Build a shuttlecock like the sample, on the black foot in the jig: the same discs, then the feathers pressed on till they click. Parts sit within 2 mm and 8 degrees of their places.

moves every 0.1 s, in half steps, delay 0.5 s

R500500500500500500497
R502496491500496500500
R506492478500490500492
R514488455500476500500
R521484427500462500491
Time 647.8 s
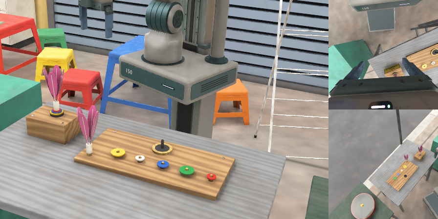C525 R450597588500600499573500432110e502500649

R528488401500450500500
R533496386500444500490
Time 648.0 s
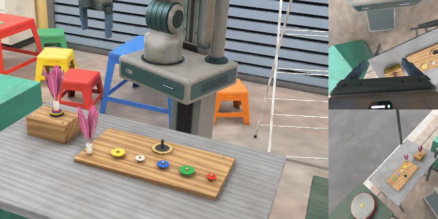C525 R450596588500600499574500433107e502500649

R537506381500442500500
R535514383500440500490
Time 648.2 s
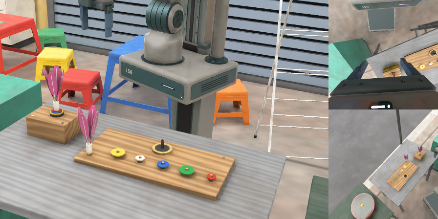C525 R451595584500600499579500438099e501500647

R533524384500440500500
R533532386500440498491
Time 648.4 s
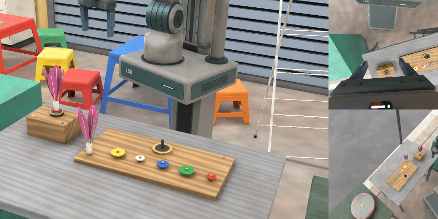C525 R454594574500600500588500453090e499501642

R534542388500442498500
R532550390498442500497
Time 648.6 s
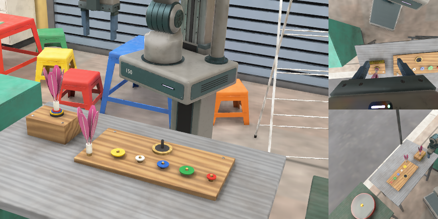C525 R458594562500600500596500472080e495502634

R531560396498440500500
R528570401498440500500
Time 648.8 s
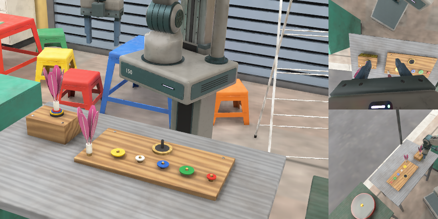C525 R460595553500600500599500488070e494503630

R526580410498440500500
R523590418498440500500
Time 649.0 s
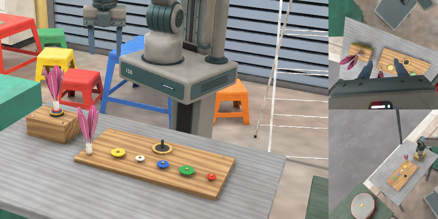C525 R465600538501600501599499515061e489508615

R519598429498442500500
R514606442500442500500
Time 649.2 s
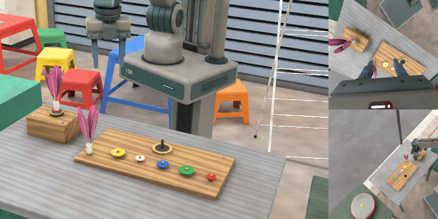C525 R467604530500600501595500530058e488510610

R511604459500446500500
R506594477498454500500
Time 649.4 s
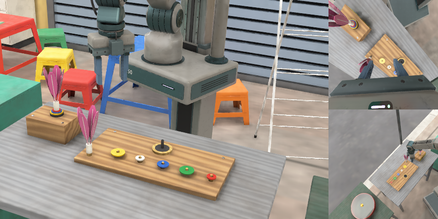C525 R471614518500600501584499554058e484519596

R502570489498466498500
R500546498498478498500
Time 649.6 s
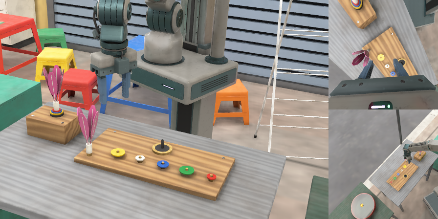C525 R473622512500600501574500567058e483522592

R498524498498488500500
hold
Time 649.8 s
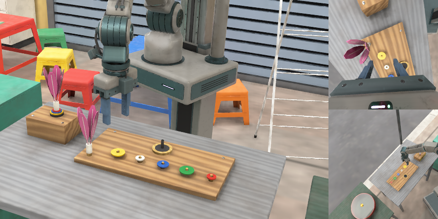C525 R475635505500600501555499583058e480533581

hold
R500500500500500500500
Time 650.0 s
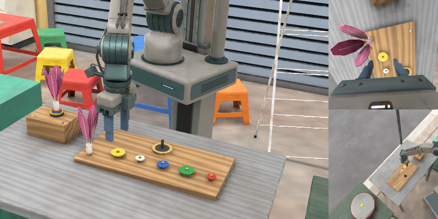C525 R475643504500600501544499590058e478537578

R500500502
R500502502500500500494
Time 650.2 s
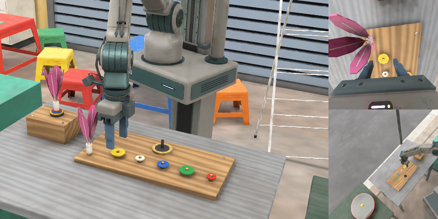C525 R475646504500600500539500592058e477539577

R502514500
R502526500500500500491
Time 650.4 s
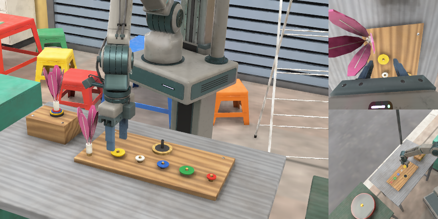C525 R475646504500600500539500592058e477539577

R502528500
R500522502
R500516502
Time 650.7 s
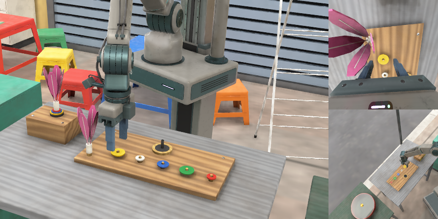C525 R475647504500600500538500592056e477539577

R500512500
hold
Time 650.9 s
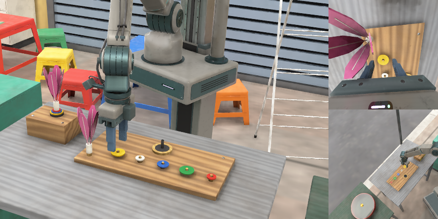C525 R475649504500600500539500592047e477540576

R500500500500500500497
R500498500500500500485
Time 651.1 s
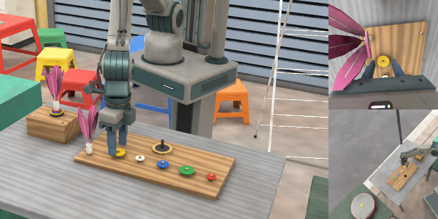C525 R476652504500600500538500592047e477541575

hold
hold
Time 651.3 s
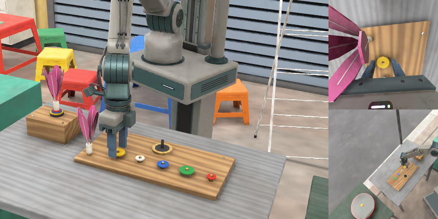C525 R476653504500600500538500592047e477542575

R500498502
R500492502500500500495
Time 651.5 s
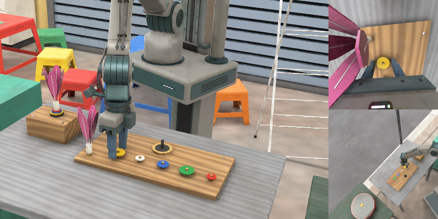C525 R476653504500600500538500592046e477542575

R500486500
R500480500
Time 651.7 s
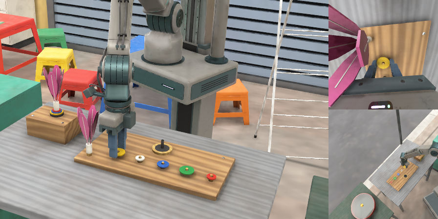C525 R476653504500600500538500592037e477542575

R511474504
R528468509
R552468517
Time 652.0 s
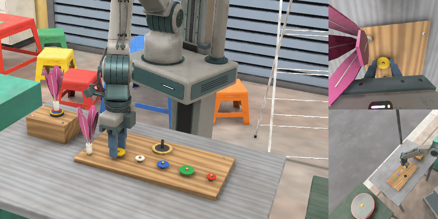C525 R476653504500600500538500592037e477542575

R572476523
R582486527
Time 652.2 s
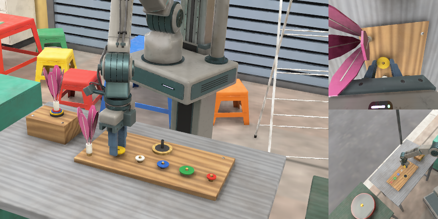C525 R476651504500600500538500592037e477541576

R586494526
R578500524
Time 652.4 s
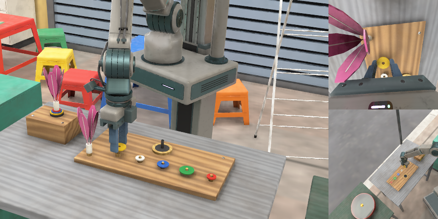C525 R478647505500600500539500592037e478538577

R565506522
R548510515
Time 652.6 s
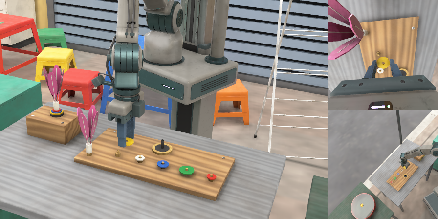C525 R485645507500600500538500592037e482535579

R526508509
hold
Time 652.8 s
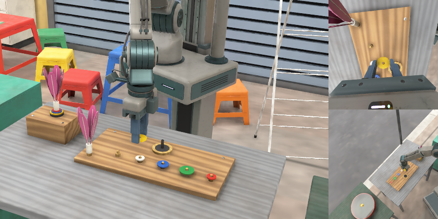C525 R492644509500600500538500592037e484534579

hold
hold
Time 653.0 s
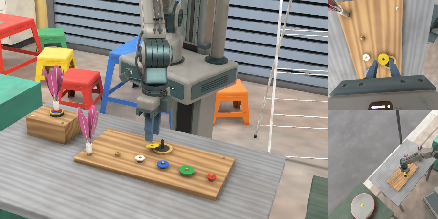C525 R501644512500600500538500592032e490531580

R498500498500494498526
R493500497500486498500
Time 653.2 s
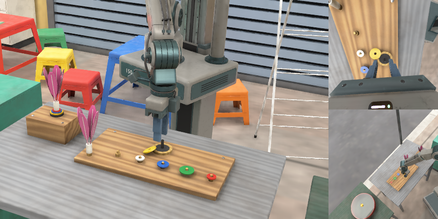C525 R505645513500600500538500592032e491531580

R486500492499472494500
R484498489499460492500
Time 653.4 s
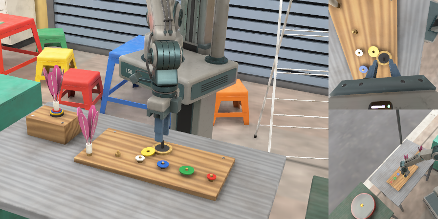C525 R505645513500600500539500592032e491531580

R479498488498450490500
R479496488498446488500
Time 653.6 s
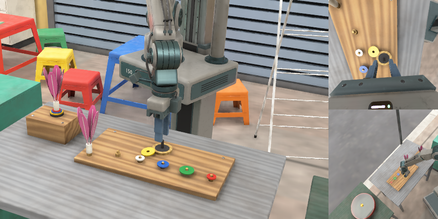C525 R505645513500600500538500592032e491531580

R477498488500444488500
R475500486500444488500
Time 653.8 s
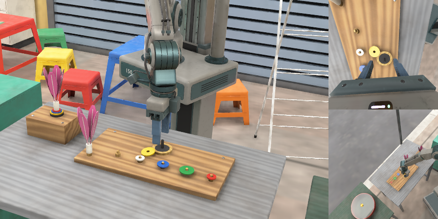C525 R503645512502600500529499596058e489532580

R477504488502446489500
R480508492504448489500
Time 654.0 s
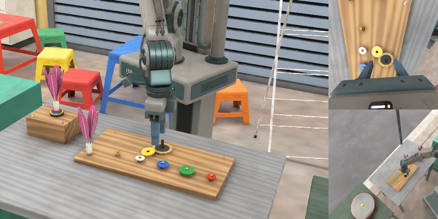C525 R502645511504600500517499599058e486532580

R485512495504452491500
R491516498502460491500
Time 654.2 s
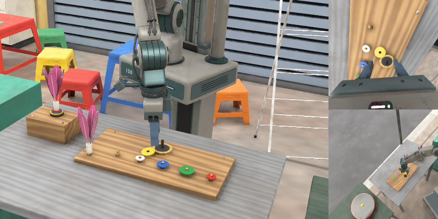C525 R499645510509600501492500600058e478536579

R498514500501472496500
R500508502502484498500
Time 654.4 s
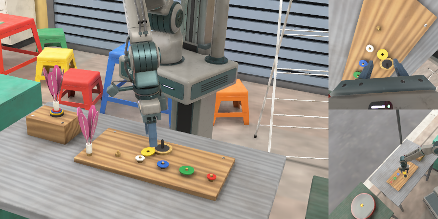C525 R497645508513599504472500596058e474539579

R502502502502492498500
hold
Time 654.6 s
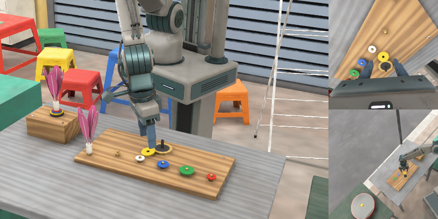C525 R495646508515599507459500591058e472541578

R500500500500500500500
R500500500
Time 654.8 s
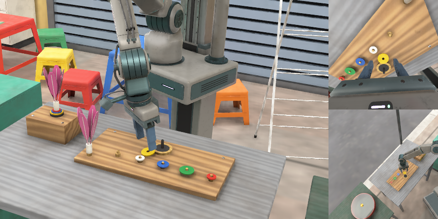C525 R494648508516598510446500584058e468546576

R500502500500502500494
R500510502500516500500
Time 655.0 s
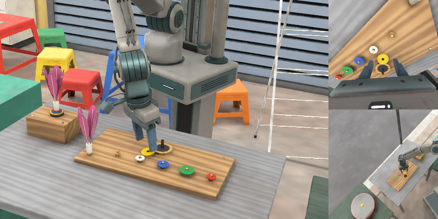C525 R495648508516598511443500582058e468546576

R500520502500528502493
R502524502498522502500
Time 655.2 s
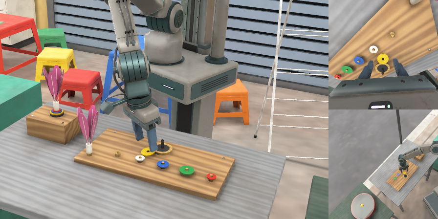C525 R495648508516598511443500582058e468547575

R504522501
R505516503
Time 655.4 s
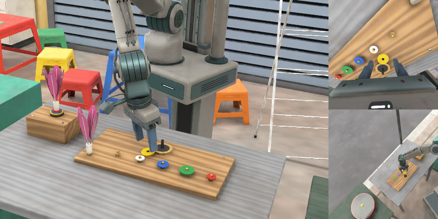C525 R495648508516598511443500582058e468546575

R502510502
hold
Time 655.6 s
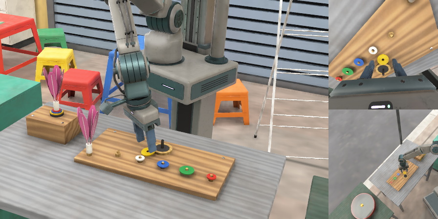C525 R495650508517598510449500586047e468546575

R500502500
R500500500500500500485
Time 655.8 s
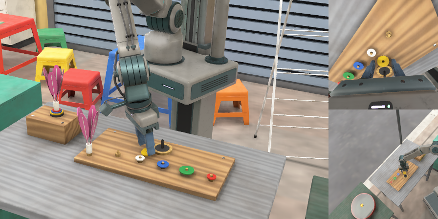C525 R495653508517598509455500589047e469547575

hold
hold
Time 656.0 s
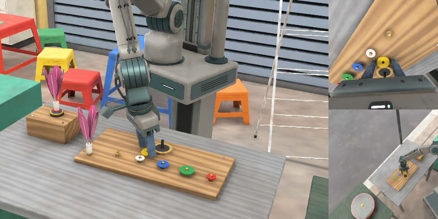C525 R495654508517598509455500589047e469547575

hold
hold
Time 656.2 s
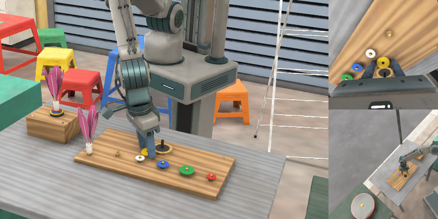C525 R495654508517598509455500589047e469547575

R500496500
R500490500
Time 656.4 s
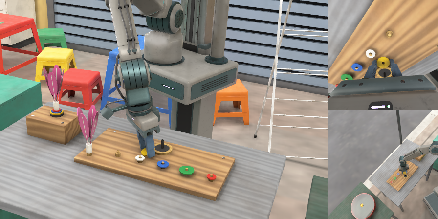C525 R495654508517598509455500589037e469547575

R500482500
R500478500500502500500
R500478500500510502500
R500480500501520504500
R502478502499528506500
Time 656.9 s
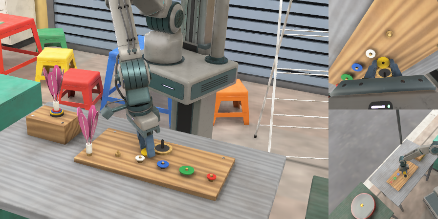C525 R496654508517598509455500589037e469547575

R507476503500534508500
R511476506500536508500
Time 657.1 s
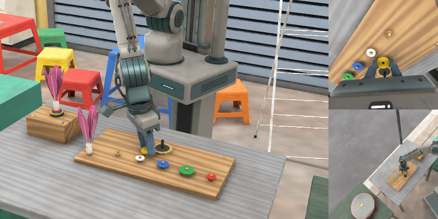C525 R496652508517598509455500589037e469546575

R514480508500536508500
R516486509500536508500
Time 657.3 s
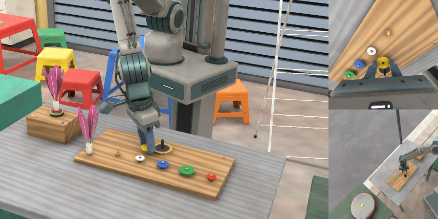C525 R495650508516598508457500590037e469545576

R518490509500536510500
R520494510500536510500
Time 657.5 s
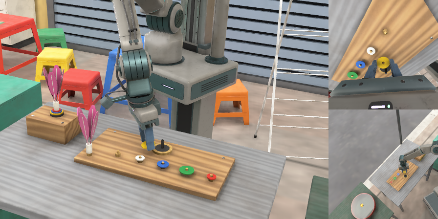C525 R496648508515599507466499594037e471542577

R520498510500536508500
R521502512500536508500
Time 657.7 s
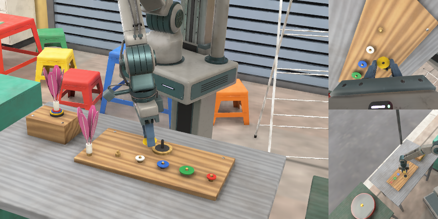C525 R497645509512599504482498598037e475537579

R518506511500536508500
R516510509500530508500
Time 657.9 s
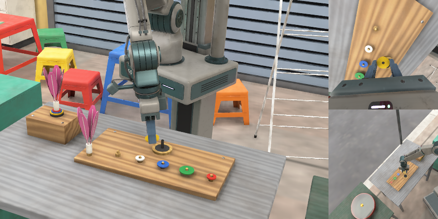C525 R499644510510599502495498600037e479535580

R511512506499526506500
R505510503501518504500
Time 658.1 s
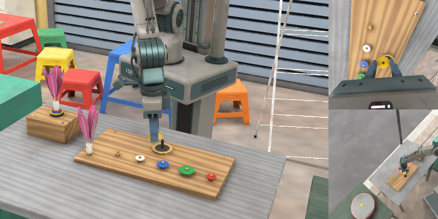C525 R501643510507600502505498600037e481534580

R502506502500512502500
hold
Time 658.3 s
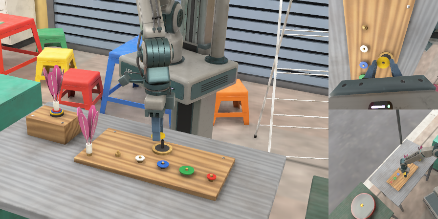C525 R503644512504600501521499598037e487531581

hold
hold
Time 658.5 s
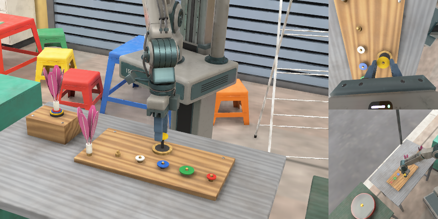C525 R505645513501600500531500595037e490531580

R500502500
R500502502
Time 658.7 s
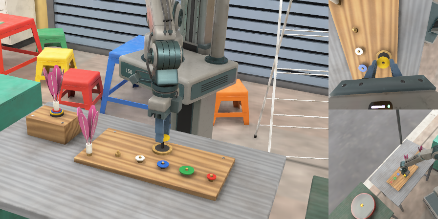C525 R505646513500600500537500593037e491531580

R501506504
R500508502
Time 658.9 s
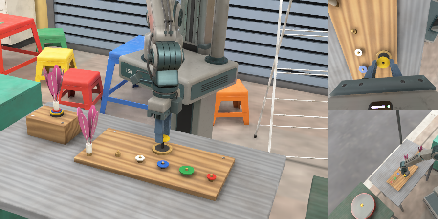C525 R505646513500600500539500592037e491531580

R498512500
R500512500
R500512500
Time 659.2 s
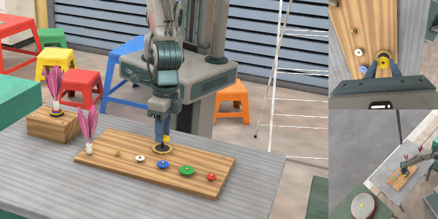C525 R505646513500600500539500592037e491531580

R500510500
R498510500
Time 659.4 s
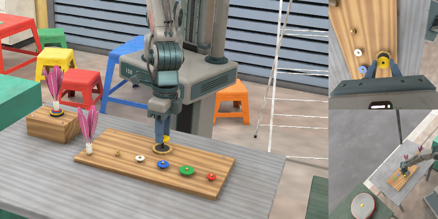C525 R505647513500600500538500592037e491531580

R500512500
R500512500
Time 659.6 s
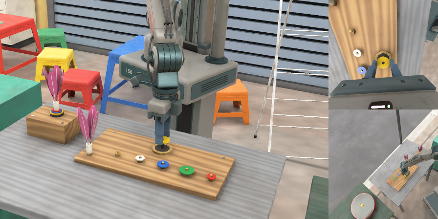C525 R505648513500600500538500592037e491532579

R500512500
R498512500
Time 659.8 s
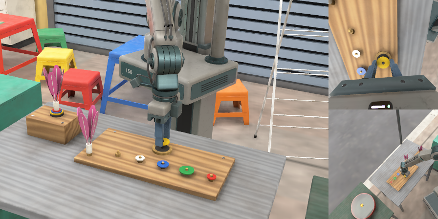C525 R505649513500600500538500592037e491533579

R500510500500500500510
R500504500500500500509
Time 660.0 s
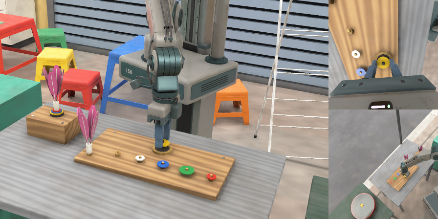C525 R505650513500600500538500592037e491534578

hold
hold
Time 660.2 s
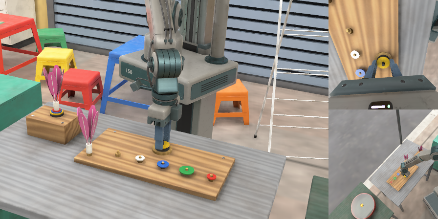C525 R505652513500600500538500592037e491534577

hold
hold
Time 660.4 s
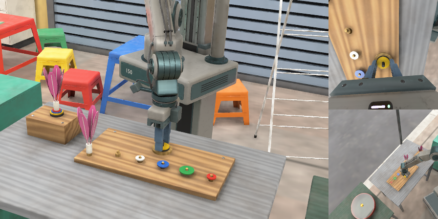C525 R505653513500600500538500592037e491535577

R500488500
R500476498
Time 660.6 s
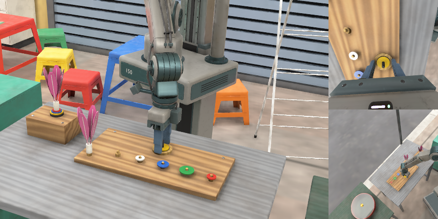C525 R505653513500600500538500592046e491535577

R501460484500500500503
R502454465500500500505
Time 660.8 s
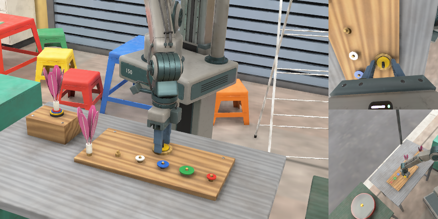C525 R505653513500600500538500592046e491535577

R502462436
R503478418
R501498416
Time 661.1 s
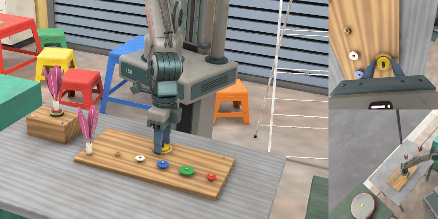C525 R505653513500600500538500592046e491535577

R499512431
R500520457
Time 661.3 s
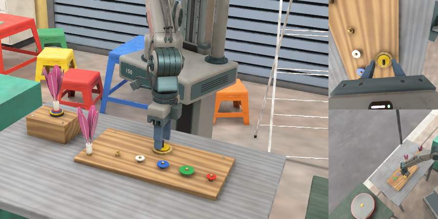C525 R505649512500600500538500592049e491533578

R502518479
R501512494
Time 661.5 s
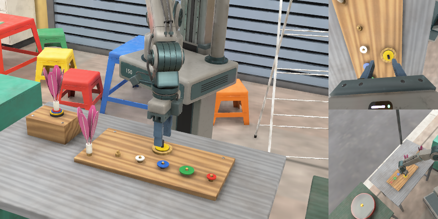C525 R505644504500600500538500592051e491537575

hold
hold
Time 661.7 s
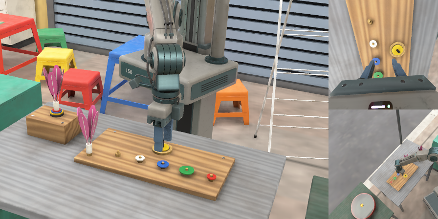C525 R506644497500600500538500592051e492540572

hold
R500508502500500500494
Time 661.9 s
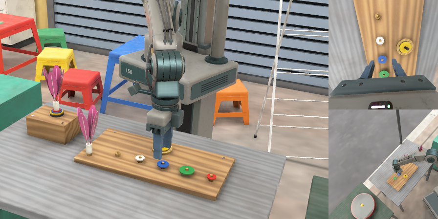C525 R506646492500600501538499592051e492547568

R500518502500500500489
R502524502
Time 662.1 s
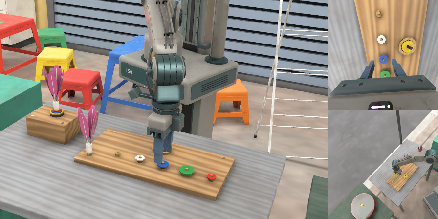C525 R506647491500600500538500592051e492547568

R500522502
R500518502
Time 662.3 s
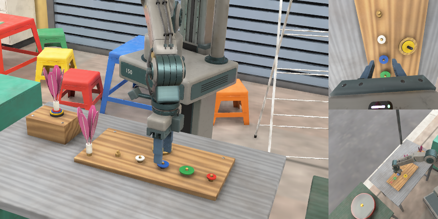C525 R506647491500600500538500592051e492547568

R498512500
hold
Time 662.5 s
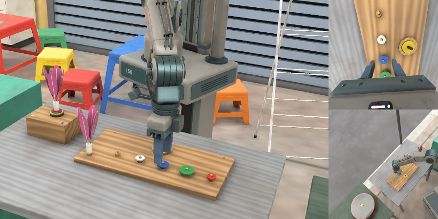C525 R506648492500600500538500592040e492547568

R500500500500500500497
hold
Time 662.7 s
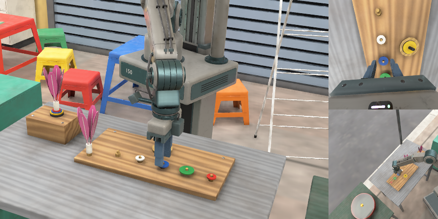C525 R506651492500600500538500592040e492548567

R500500500500500500488
hold
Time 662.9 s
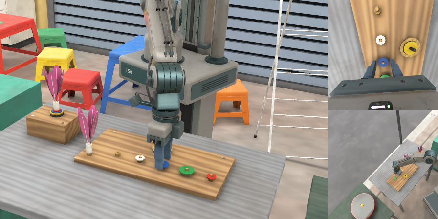C525 R506653492500600500538500592040e492549567

hold
hold
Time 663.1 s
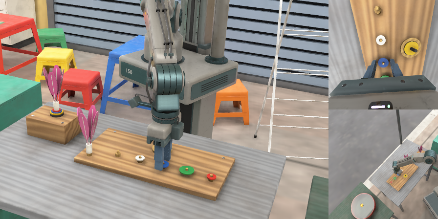C525 R506653492500600500538500592037e492549566

R500496500
R500490500
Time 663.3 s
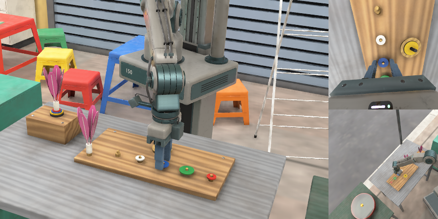C525 R506653492500600500538500592030e492549566

R500482500
R499476504
R499470518
R499464539
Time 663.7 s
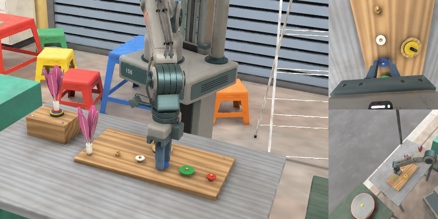C525 R506653492500600500538500592030e492550566

R498468564
R499480580
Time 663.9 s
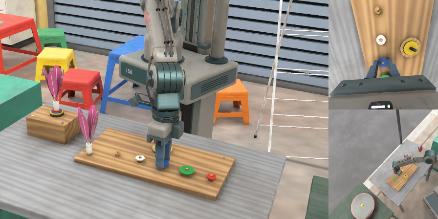C525 R506651492500600500538500592030e493549567

R498496578
R498504565
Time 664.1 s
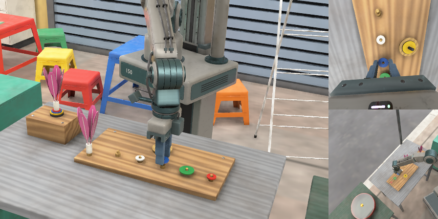C525 R506649492500600500538500592030e492548567

R498510543
R499512525
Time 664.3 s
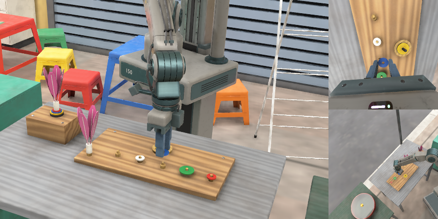C525 R505645499500600500538500592030e492540573

hold
hold
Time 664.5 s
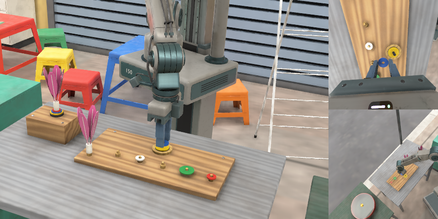C525 R505644507500600500538500592030e491534578

hold
hold
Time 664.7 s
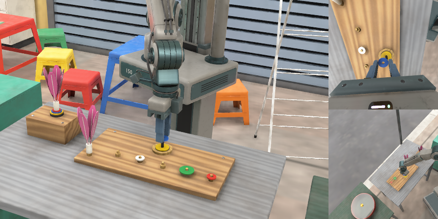C525 R505645512500600500538500592030e491531580

hold
hold
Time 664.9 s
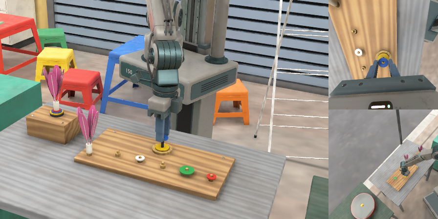C525 R505646513500600500538500592030e491531580

R500504500
R500508500
R500512500
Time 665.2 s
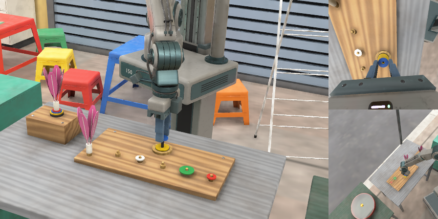C525 R505646513500600500538500592030e491531580

R500512502
R500512502
R500512500
R500512500
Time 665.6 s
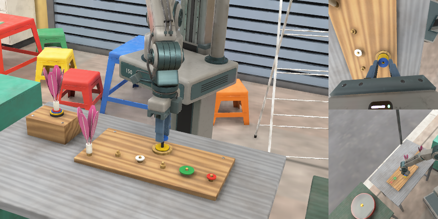C525 R505647513500600500538500592030e491532580

R500510500
R500510500
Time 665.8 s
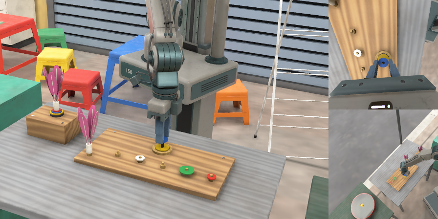C525 R505648513500600500538500592030e491532579

R500512500
R498510500500500500510
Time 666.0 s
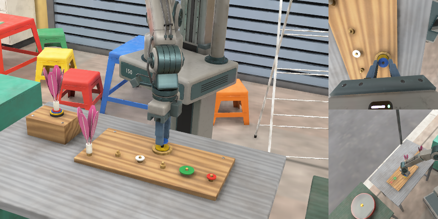C525 R505649514500600500538500592030e491533578

R498506500500500500509
hold
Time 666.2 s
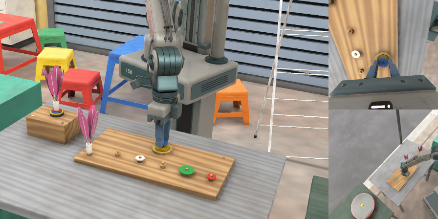C525 R505650513500600500538500592030e491533578

hold
R500498500
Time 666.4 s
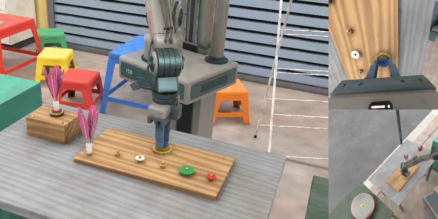C525 R505651513500600500538500592030e491534577

hold
hold
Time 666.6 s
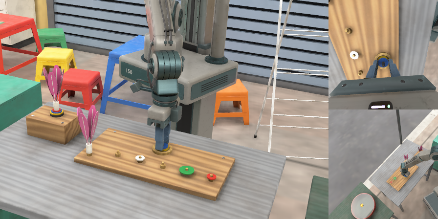C525 R505652514500600500538500592039e491534577

hold
R500488500
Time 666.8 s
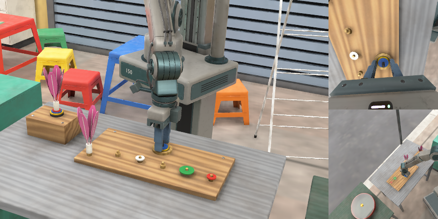C525 R505653513500600500538500592039e491535577

R502476498
R513464485
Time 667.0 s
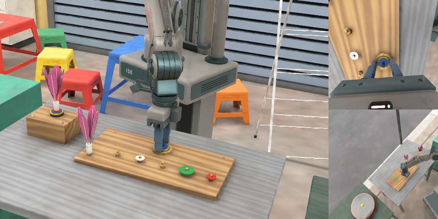C525 R505652513500600500538500592039e491534577

R531462468500500500503
R551468446
R562478431
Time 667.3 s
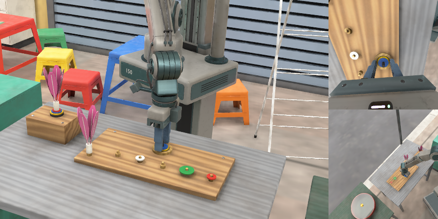C525 R505652513500600500538500592039e491534577

R567488422
R568494420
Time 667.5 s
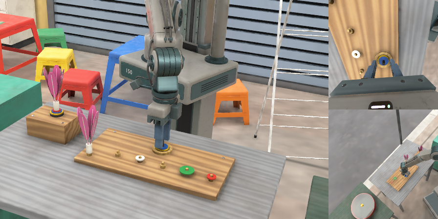C525 R506648512500600500539500592039e491533578

R569500422
R567506424498500500503
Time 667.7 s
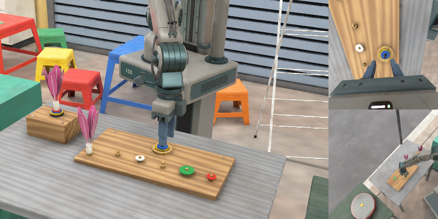C525 R511644507500600500538500592042e494534577

R559514434
R547518446
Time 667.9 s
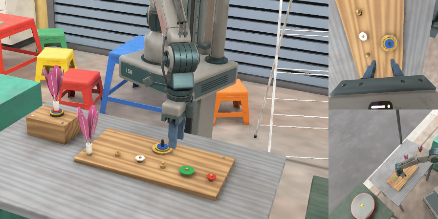C525 R516643501500600500538500592042e495537575

R530518464
R517516481
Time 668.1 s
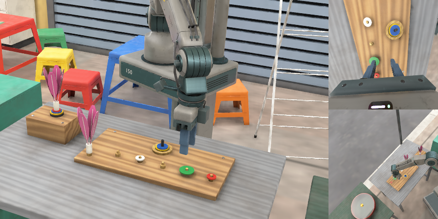C525 R525643491500600501538499592042e502547567

hold
hold
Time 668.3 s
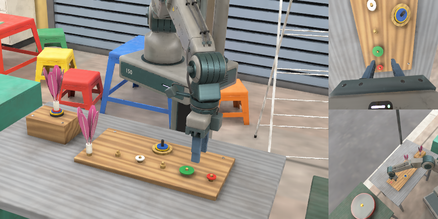C525 R530643485500600500538500592045e505551565

hold
hold
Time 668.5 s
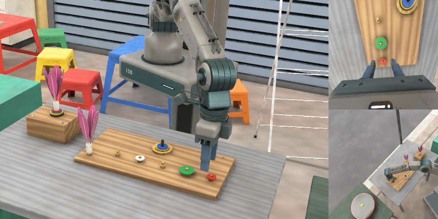C525 R535646480500600500538500592045e511562560

R500510502500500500493
R503520506500500500488
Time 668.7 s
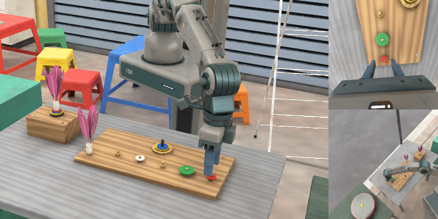C525 R536647479500600500538500592045e511563560

R503526506
R501522504
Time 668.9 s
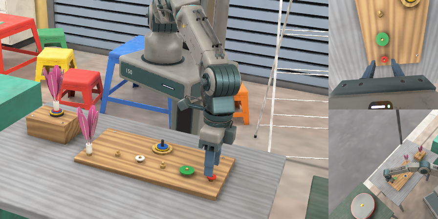C525 R536647479500600500538500592045e511563560

R498516502
R498510500
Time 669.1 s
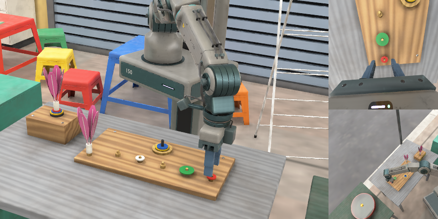C525 R536648479500600500538500592038e511563560

R500506500
R500502500500500500497
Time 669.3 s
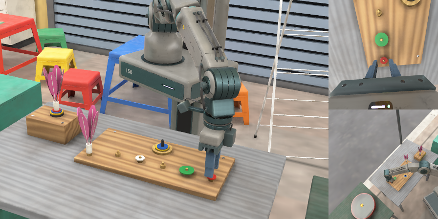C525 R536650480500600500538500592033e511564560

R500500500500500500497
R500498500500500500488
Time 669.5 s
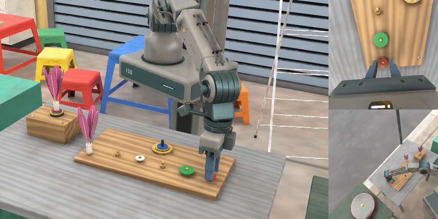C525 R536652480500600500538500592033e511564559

hold
hold
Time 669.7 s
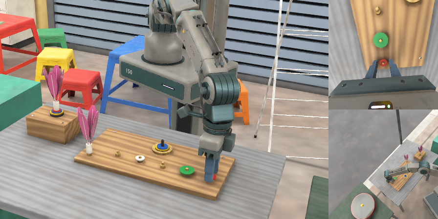C525 R536653480500600500538500592033e511565559

hold
hold
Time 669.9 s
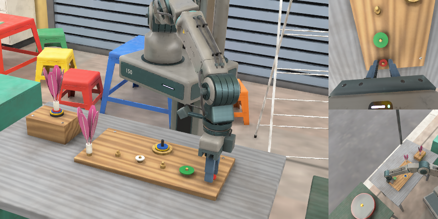C525 R536653480500600500538500592030e511565559

R500496500
R500490500
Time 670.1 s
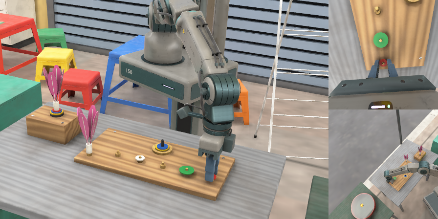C525 R536653480500600500538500592023e511565559

R500482500
R496476503
R483472517
R468470537
R450472556
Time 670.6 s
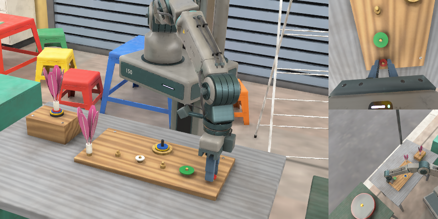C525 R536653480500600500538500592023e511565559

R440480568
R433488574
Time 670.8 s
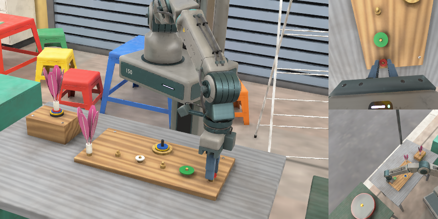C525 R536651480500600500538500592023e511563560

R431492576
R433496574
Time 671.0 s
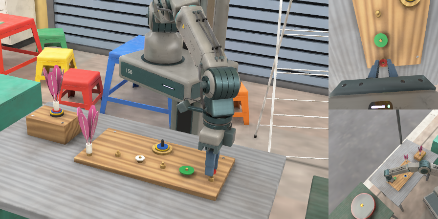C525 R534648482500600500538500592023e508557562

R434500571
R441504564
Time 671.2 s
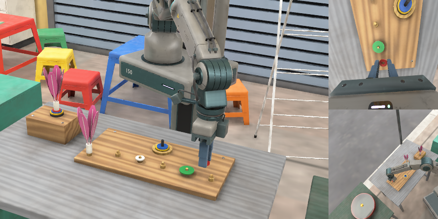C525 R530646486500600500538501592023e506553564

R451506554
R468510537
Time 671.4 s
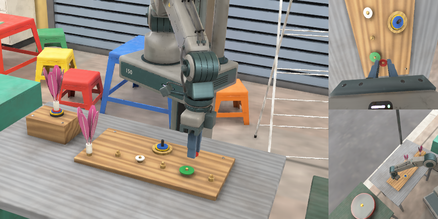C525 R523644494500600499538501592023e501544569

R481510520
R491508508
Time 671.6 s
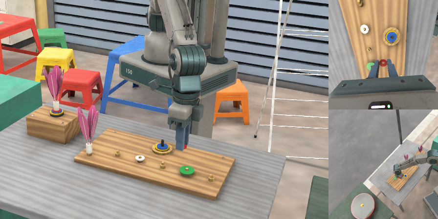C525 R515644503500600499539501592023e495535576

R496502503
hold
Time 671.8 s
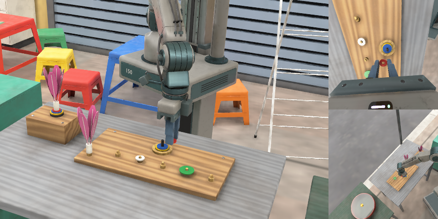C525 R510644508500600499539501592023e493533578

hold
hold
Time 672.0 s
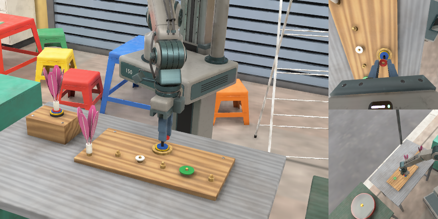C525 R506645512500600500539500592023e491531580

R500500500
R500502500
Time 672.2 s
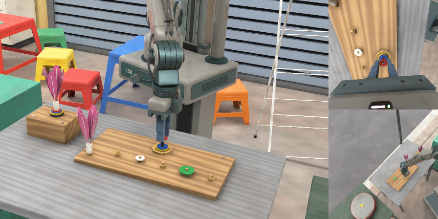C525 R505646513500600500538500592023e491531580

R500506500
R500510500
R500512500
R500512500
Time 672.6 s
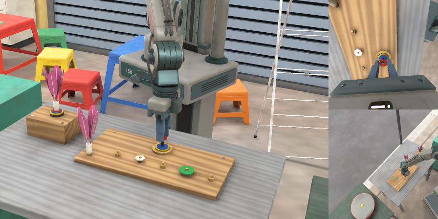C525 R505646513500600500539500592023e491531580

R500512500
R500512500
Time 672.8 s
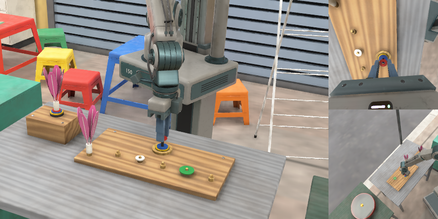C525 R505646513500600500539500592023e491531580

R500512500
R500512500
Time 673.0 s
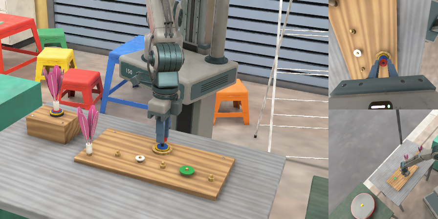C525 R505648513500600500539500592023e491532579

R500510502500500500510
R500506502500500500509
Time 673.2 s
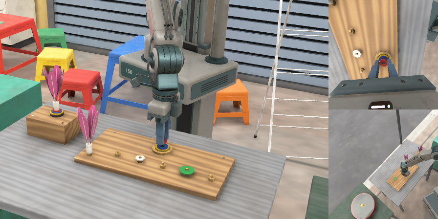C525 R505649513500600500539500592023e491533579

hold
hold
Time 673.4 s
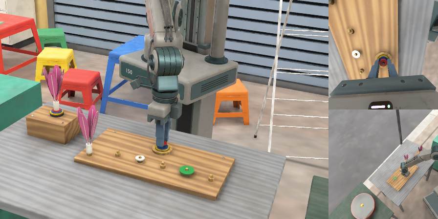C525 R505650513500600500539500592023e491533578

hold
hold
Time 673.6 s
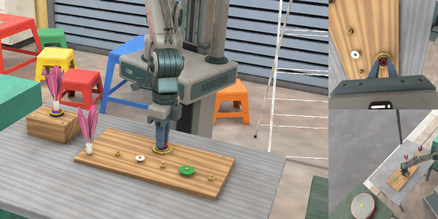C525 R505652513500600500539500592025e491534578

R500488500
R498476498
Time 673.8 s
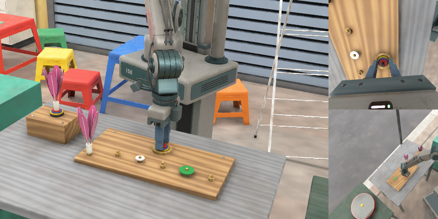C525 R505652514500600500539500592032e491534578

R482464493503500506500e510488508
R461464485507500515503
R441472479512500530500
R428484477516500542500
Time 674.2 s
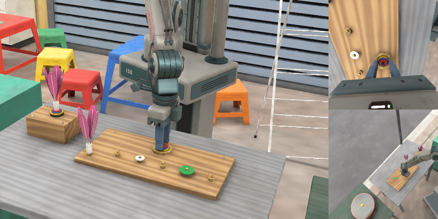C525 R505651514500600500539500592032e491534578

R424490476519500549500
R420494474522500551500
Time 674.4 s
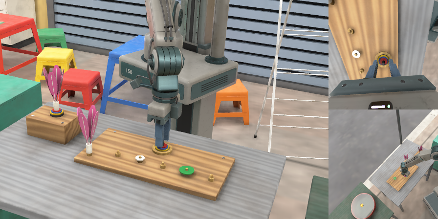C525 R505649513499600500539500592032e491533578

R418498477522500551500
R421500478520500551500
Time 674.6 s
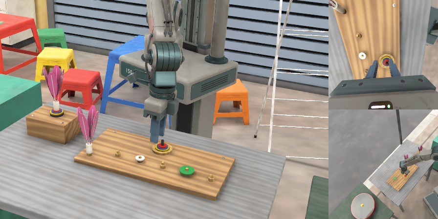C525 R498645511489599504538500592035e494533578

R421502478520500551500
R423502480519500549500
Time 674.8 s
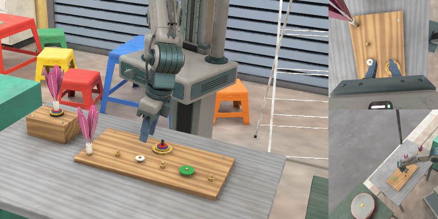C525 R492644509477597509538500592035e496535576

R432506486518500543500
R446506492513500536500
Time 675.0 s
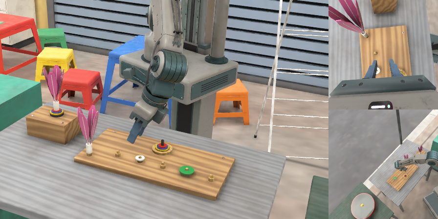C525 R484643506461590517538500592035e500540572

R461508497508500523500
R472508501504498511500
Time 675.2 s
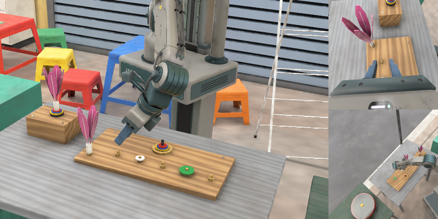C525 R474643504442578524539500592035e505551565

R484506503
hold
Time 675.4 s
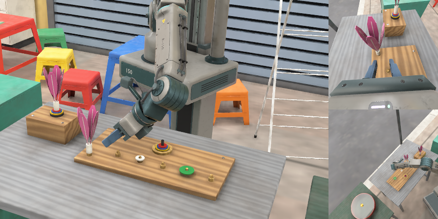C525 R467644502431566529539500592035e508560561

hold
hold
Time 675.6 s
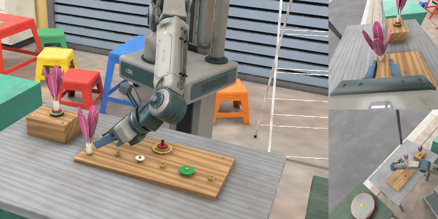C525 R463644502426560531539500592035e508563560

R493506503500500500497
R487514505
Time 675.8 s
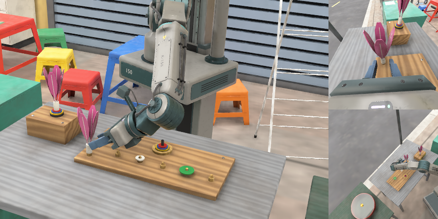C525 R461645502424557531538500592035e508566559

R479518508500500500495
R479516508500500500492
R483512507
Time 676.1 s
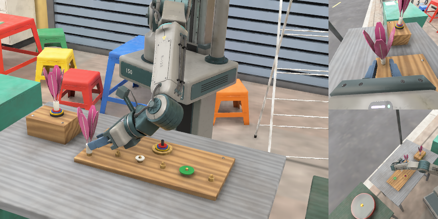C525 R461645502424557531538500592035e508566559

R489508506
R494504503
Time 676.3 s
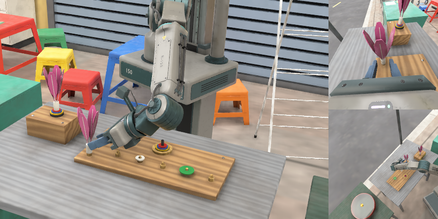C525 R460646502424557531538500592032e508566559

hold
hold
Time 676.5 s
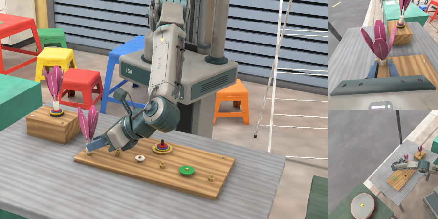C525 R458648503424557531538500592027e507567558

R500500500500500500484
hold
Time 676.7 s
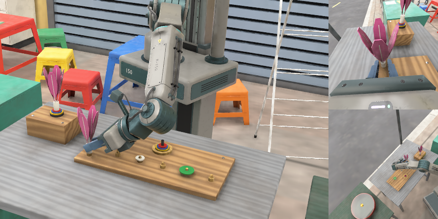C525 R456649504424557531538500592024e506567558

hold
hold
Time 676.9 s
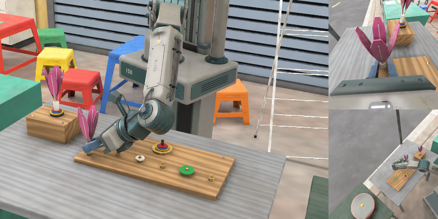C525 R456649504424557531538500592024e506567558

R500498500
R500492500
R500484500
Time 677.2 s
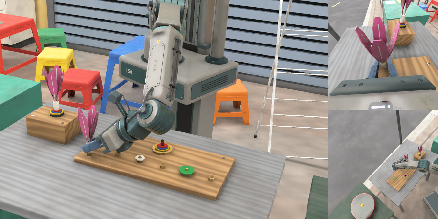C525 R456649504424557531538500592015e506567558

R500476500
R513470504
R536468509
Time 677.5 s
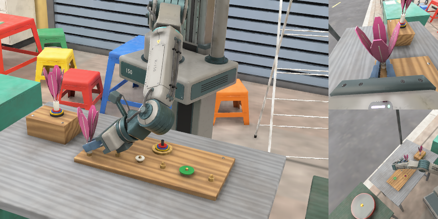C525 R456649504424557531538500592015e506567558

R566470514
R587478520
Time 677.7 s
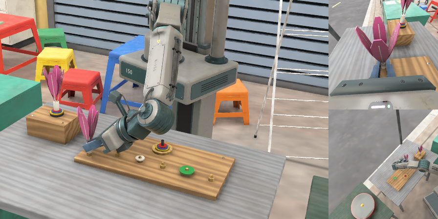C525 R456648504424557531538500592015e506566559

R602488522
R606494523
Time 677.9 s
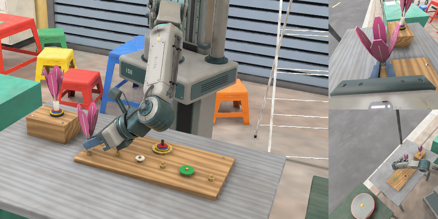C525 R456646504424557531538500592015e506564559

R606496523
R604500523
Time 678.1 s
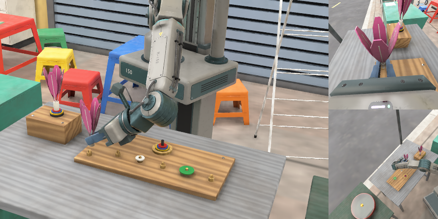C525 R459643505424557531538500592015e508562560

R595504521
R583508517
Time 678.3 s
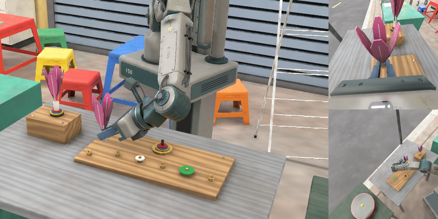C525 R470641507424557531538500593015e515558562

R559510513
R538512509
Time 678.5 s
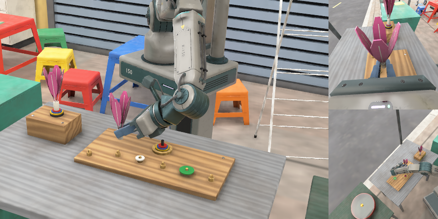C525 R481640509424557531538500592015e520557564

R519508505
R507504503
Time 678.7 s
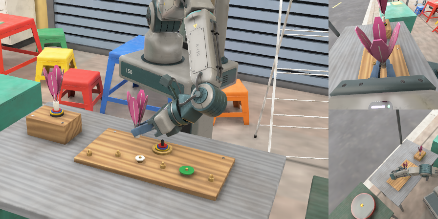C525 R492640512424557531538500592015e525557565

hold
hold
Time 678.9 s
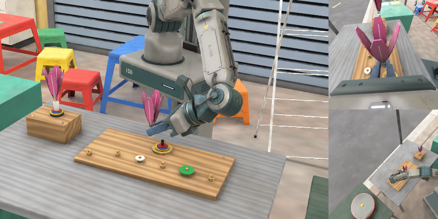C525 R500641513424557531538500592015e528558565

hold
R500502500
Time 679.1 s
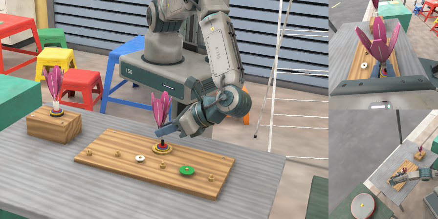C525 R503642514424557532538500592015e529559565

R500504500
R500506500
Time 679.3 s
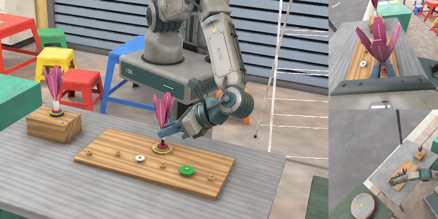C525 R504643514424557532538500592015e529559565

R500510500
R500512500
R500514500
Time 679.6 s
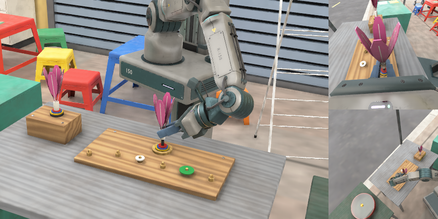C525 R504643514424557532538500592015e529559565

R498516500
R498514500
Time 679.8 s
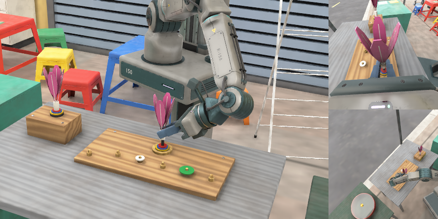C525 R504643514424557532538500592015e529559565

R500510500
R500512500
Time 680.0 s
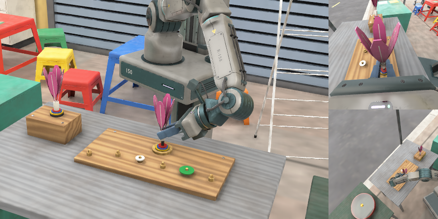C525 R504644514424557532538500592015e530560565

R500512500
R500514500
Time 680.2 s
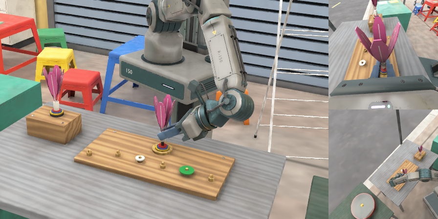C525 R504645514424557532538500592015e530560565

R498518500
R498524500500500498500
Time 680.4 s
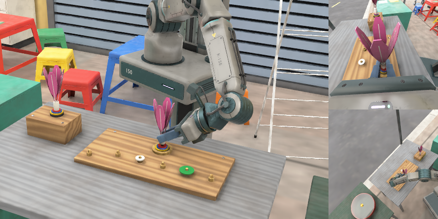C525 R504646514424557532538500592015e530561564

R498526500
hold
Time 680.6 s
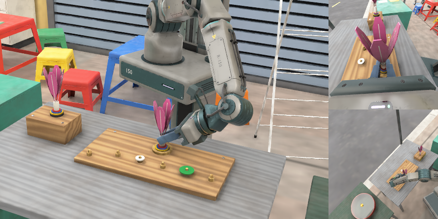C525 R504647514424557532538500592015e530562564

hold
R500520500
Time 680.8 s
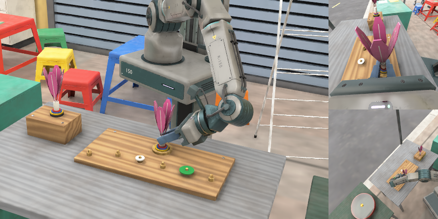C525 R504648514424556532538500592015e530563564

R500514500
R500510500
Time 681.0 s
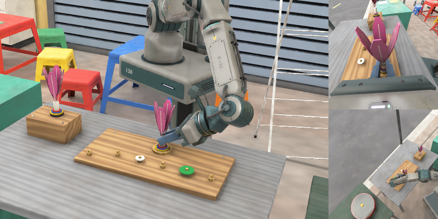C525 R504648514423556532539501592015e530563563

R498504500
R498502500
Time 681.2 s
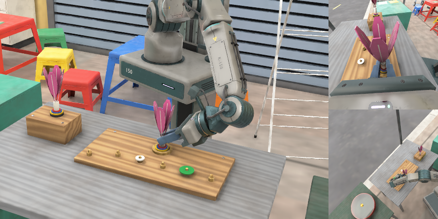C525 R504648514423555532539501592015e530564563

hold
R500502500
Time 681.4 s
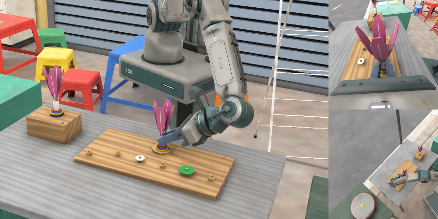C525 R504648514423555532539501592015e530563564

hold
hold
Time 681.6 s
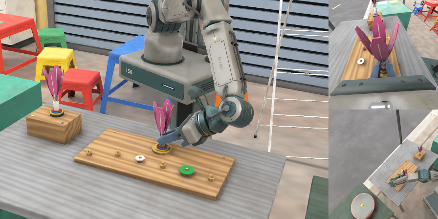C525 R504648514423556532539501592015e530563564

R500502500500500498517
hold
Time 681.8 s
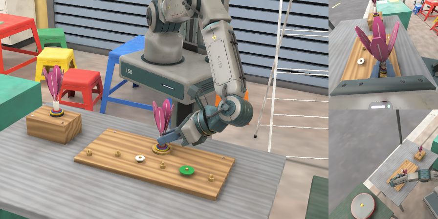C525 R504648514424557532539500592015e530562564

R498500500500500500500
hold
R504496499500500500506
R511492496
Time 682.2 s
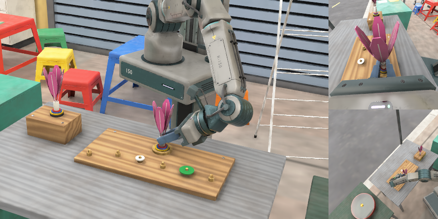C525 R504648514424557532539500592015e530562564

R523480492500500500518
R536464485
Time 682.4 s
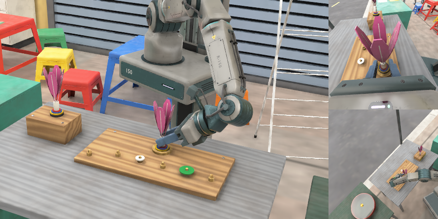C525 R504648514424557532539500592032e530562564

R547450481500500500514
R551440480
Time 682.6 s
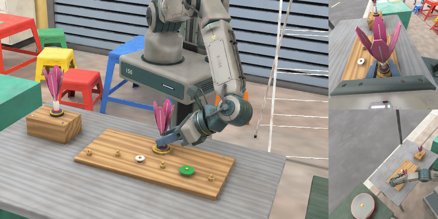C525 R504648514424557532539500592038e530562564

R547440481
R539444482
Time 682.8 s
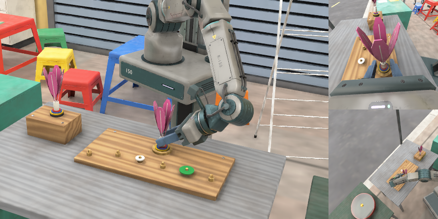C525 R505647514424557532539500592038e530562564

R532456488
R521470492
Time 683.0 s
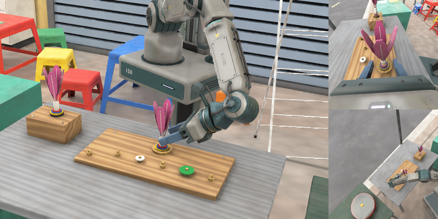C525 R509642512424557532539500592069e532562565

R509484496
hold
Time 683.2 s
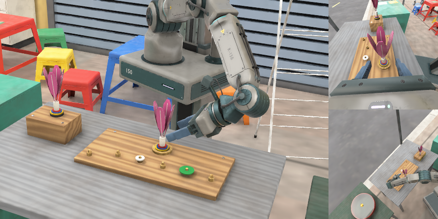C525 R514638510424557532539500592070e533562565

R500498500
hold
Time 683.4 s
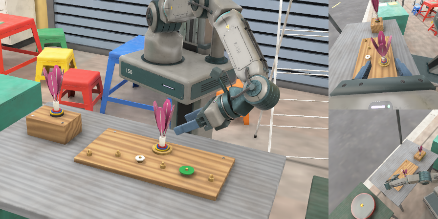C525 R518632508424557532539500592070e535563565

R500500500
hold
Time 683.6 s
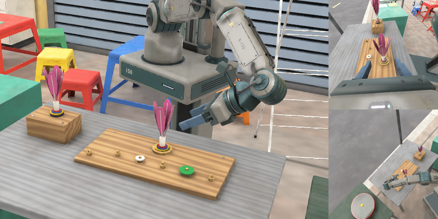C525 R521628507424557532539500592070e536563566

hold
hold
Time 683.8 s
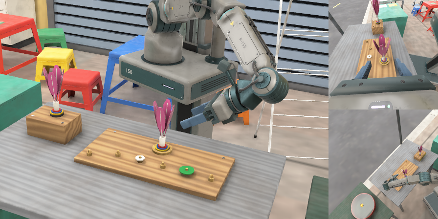C525 R521627507424557532539500592070e536563566

hold
hold
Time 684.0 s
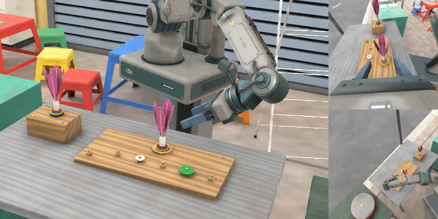C525 R521627507424557532539500592070e536563566

hold
hold
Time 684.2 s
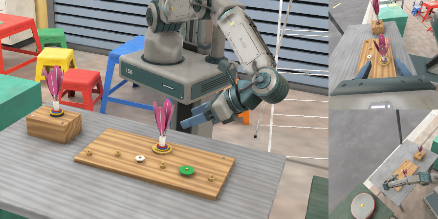C525 R521627507424557532539500592070e536563566

hold
hold
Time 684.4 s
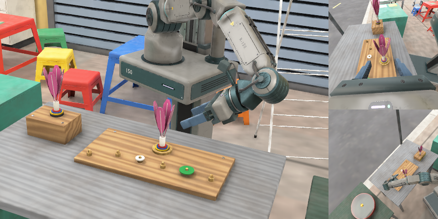C525 R521627507424557532539500592070e536563566

done
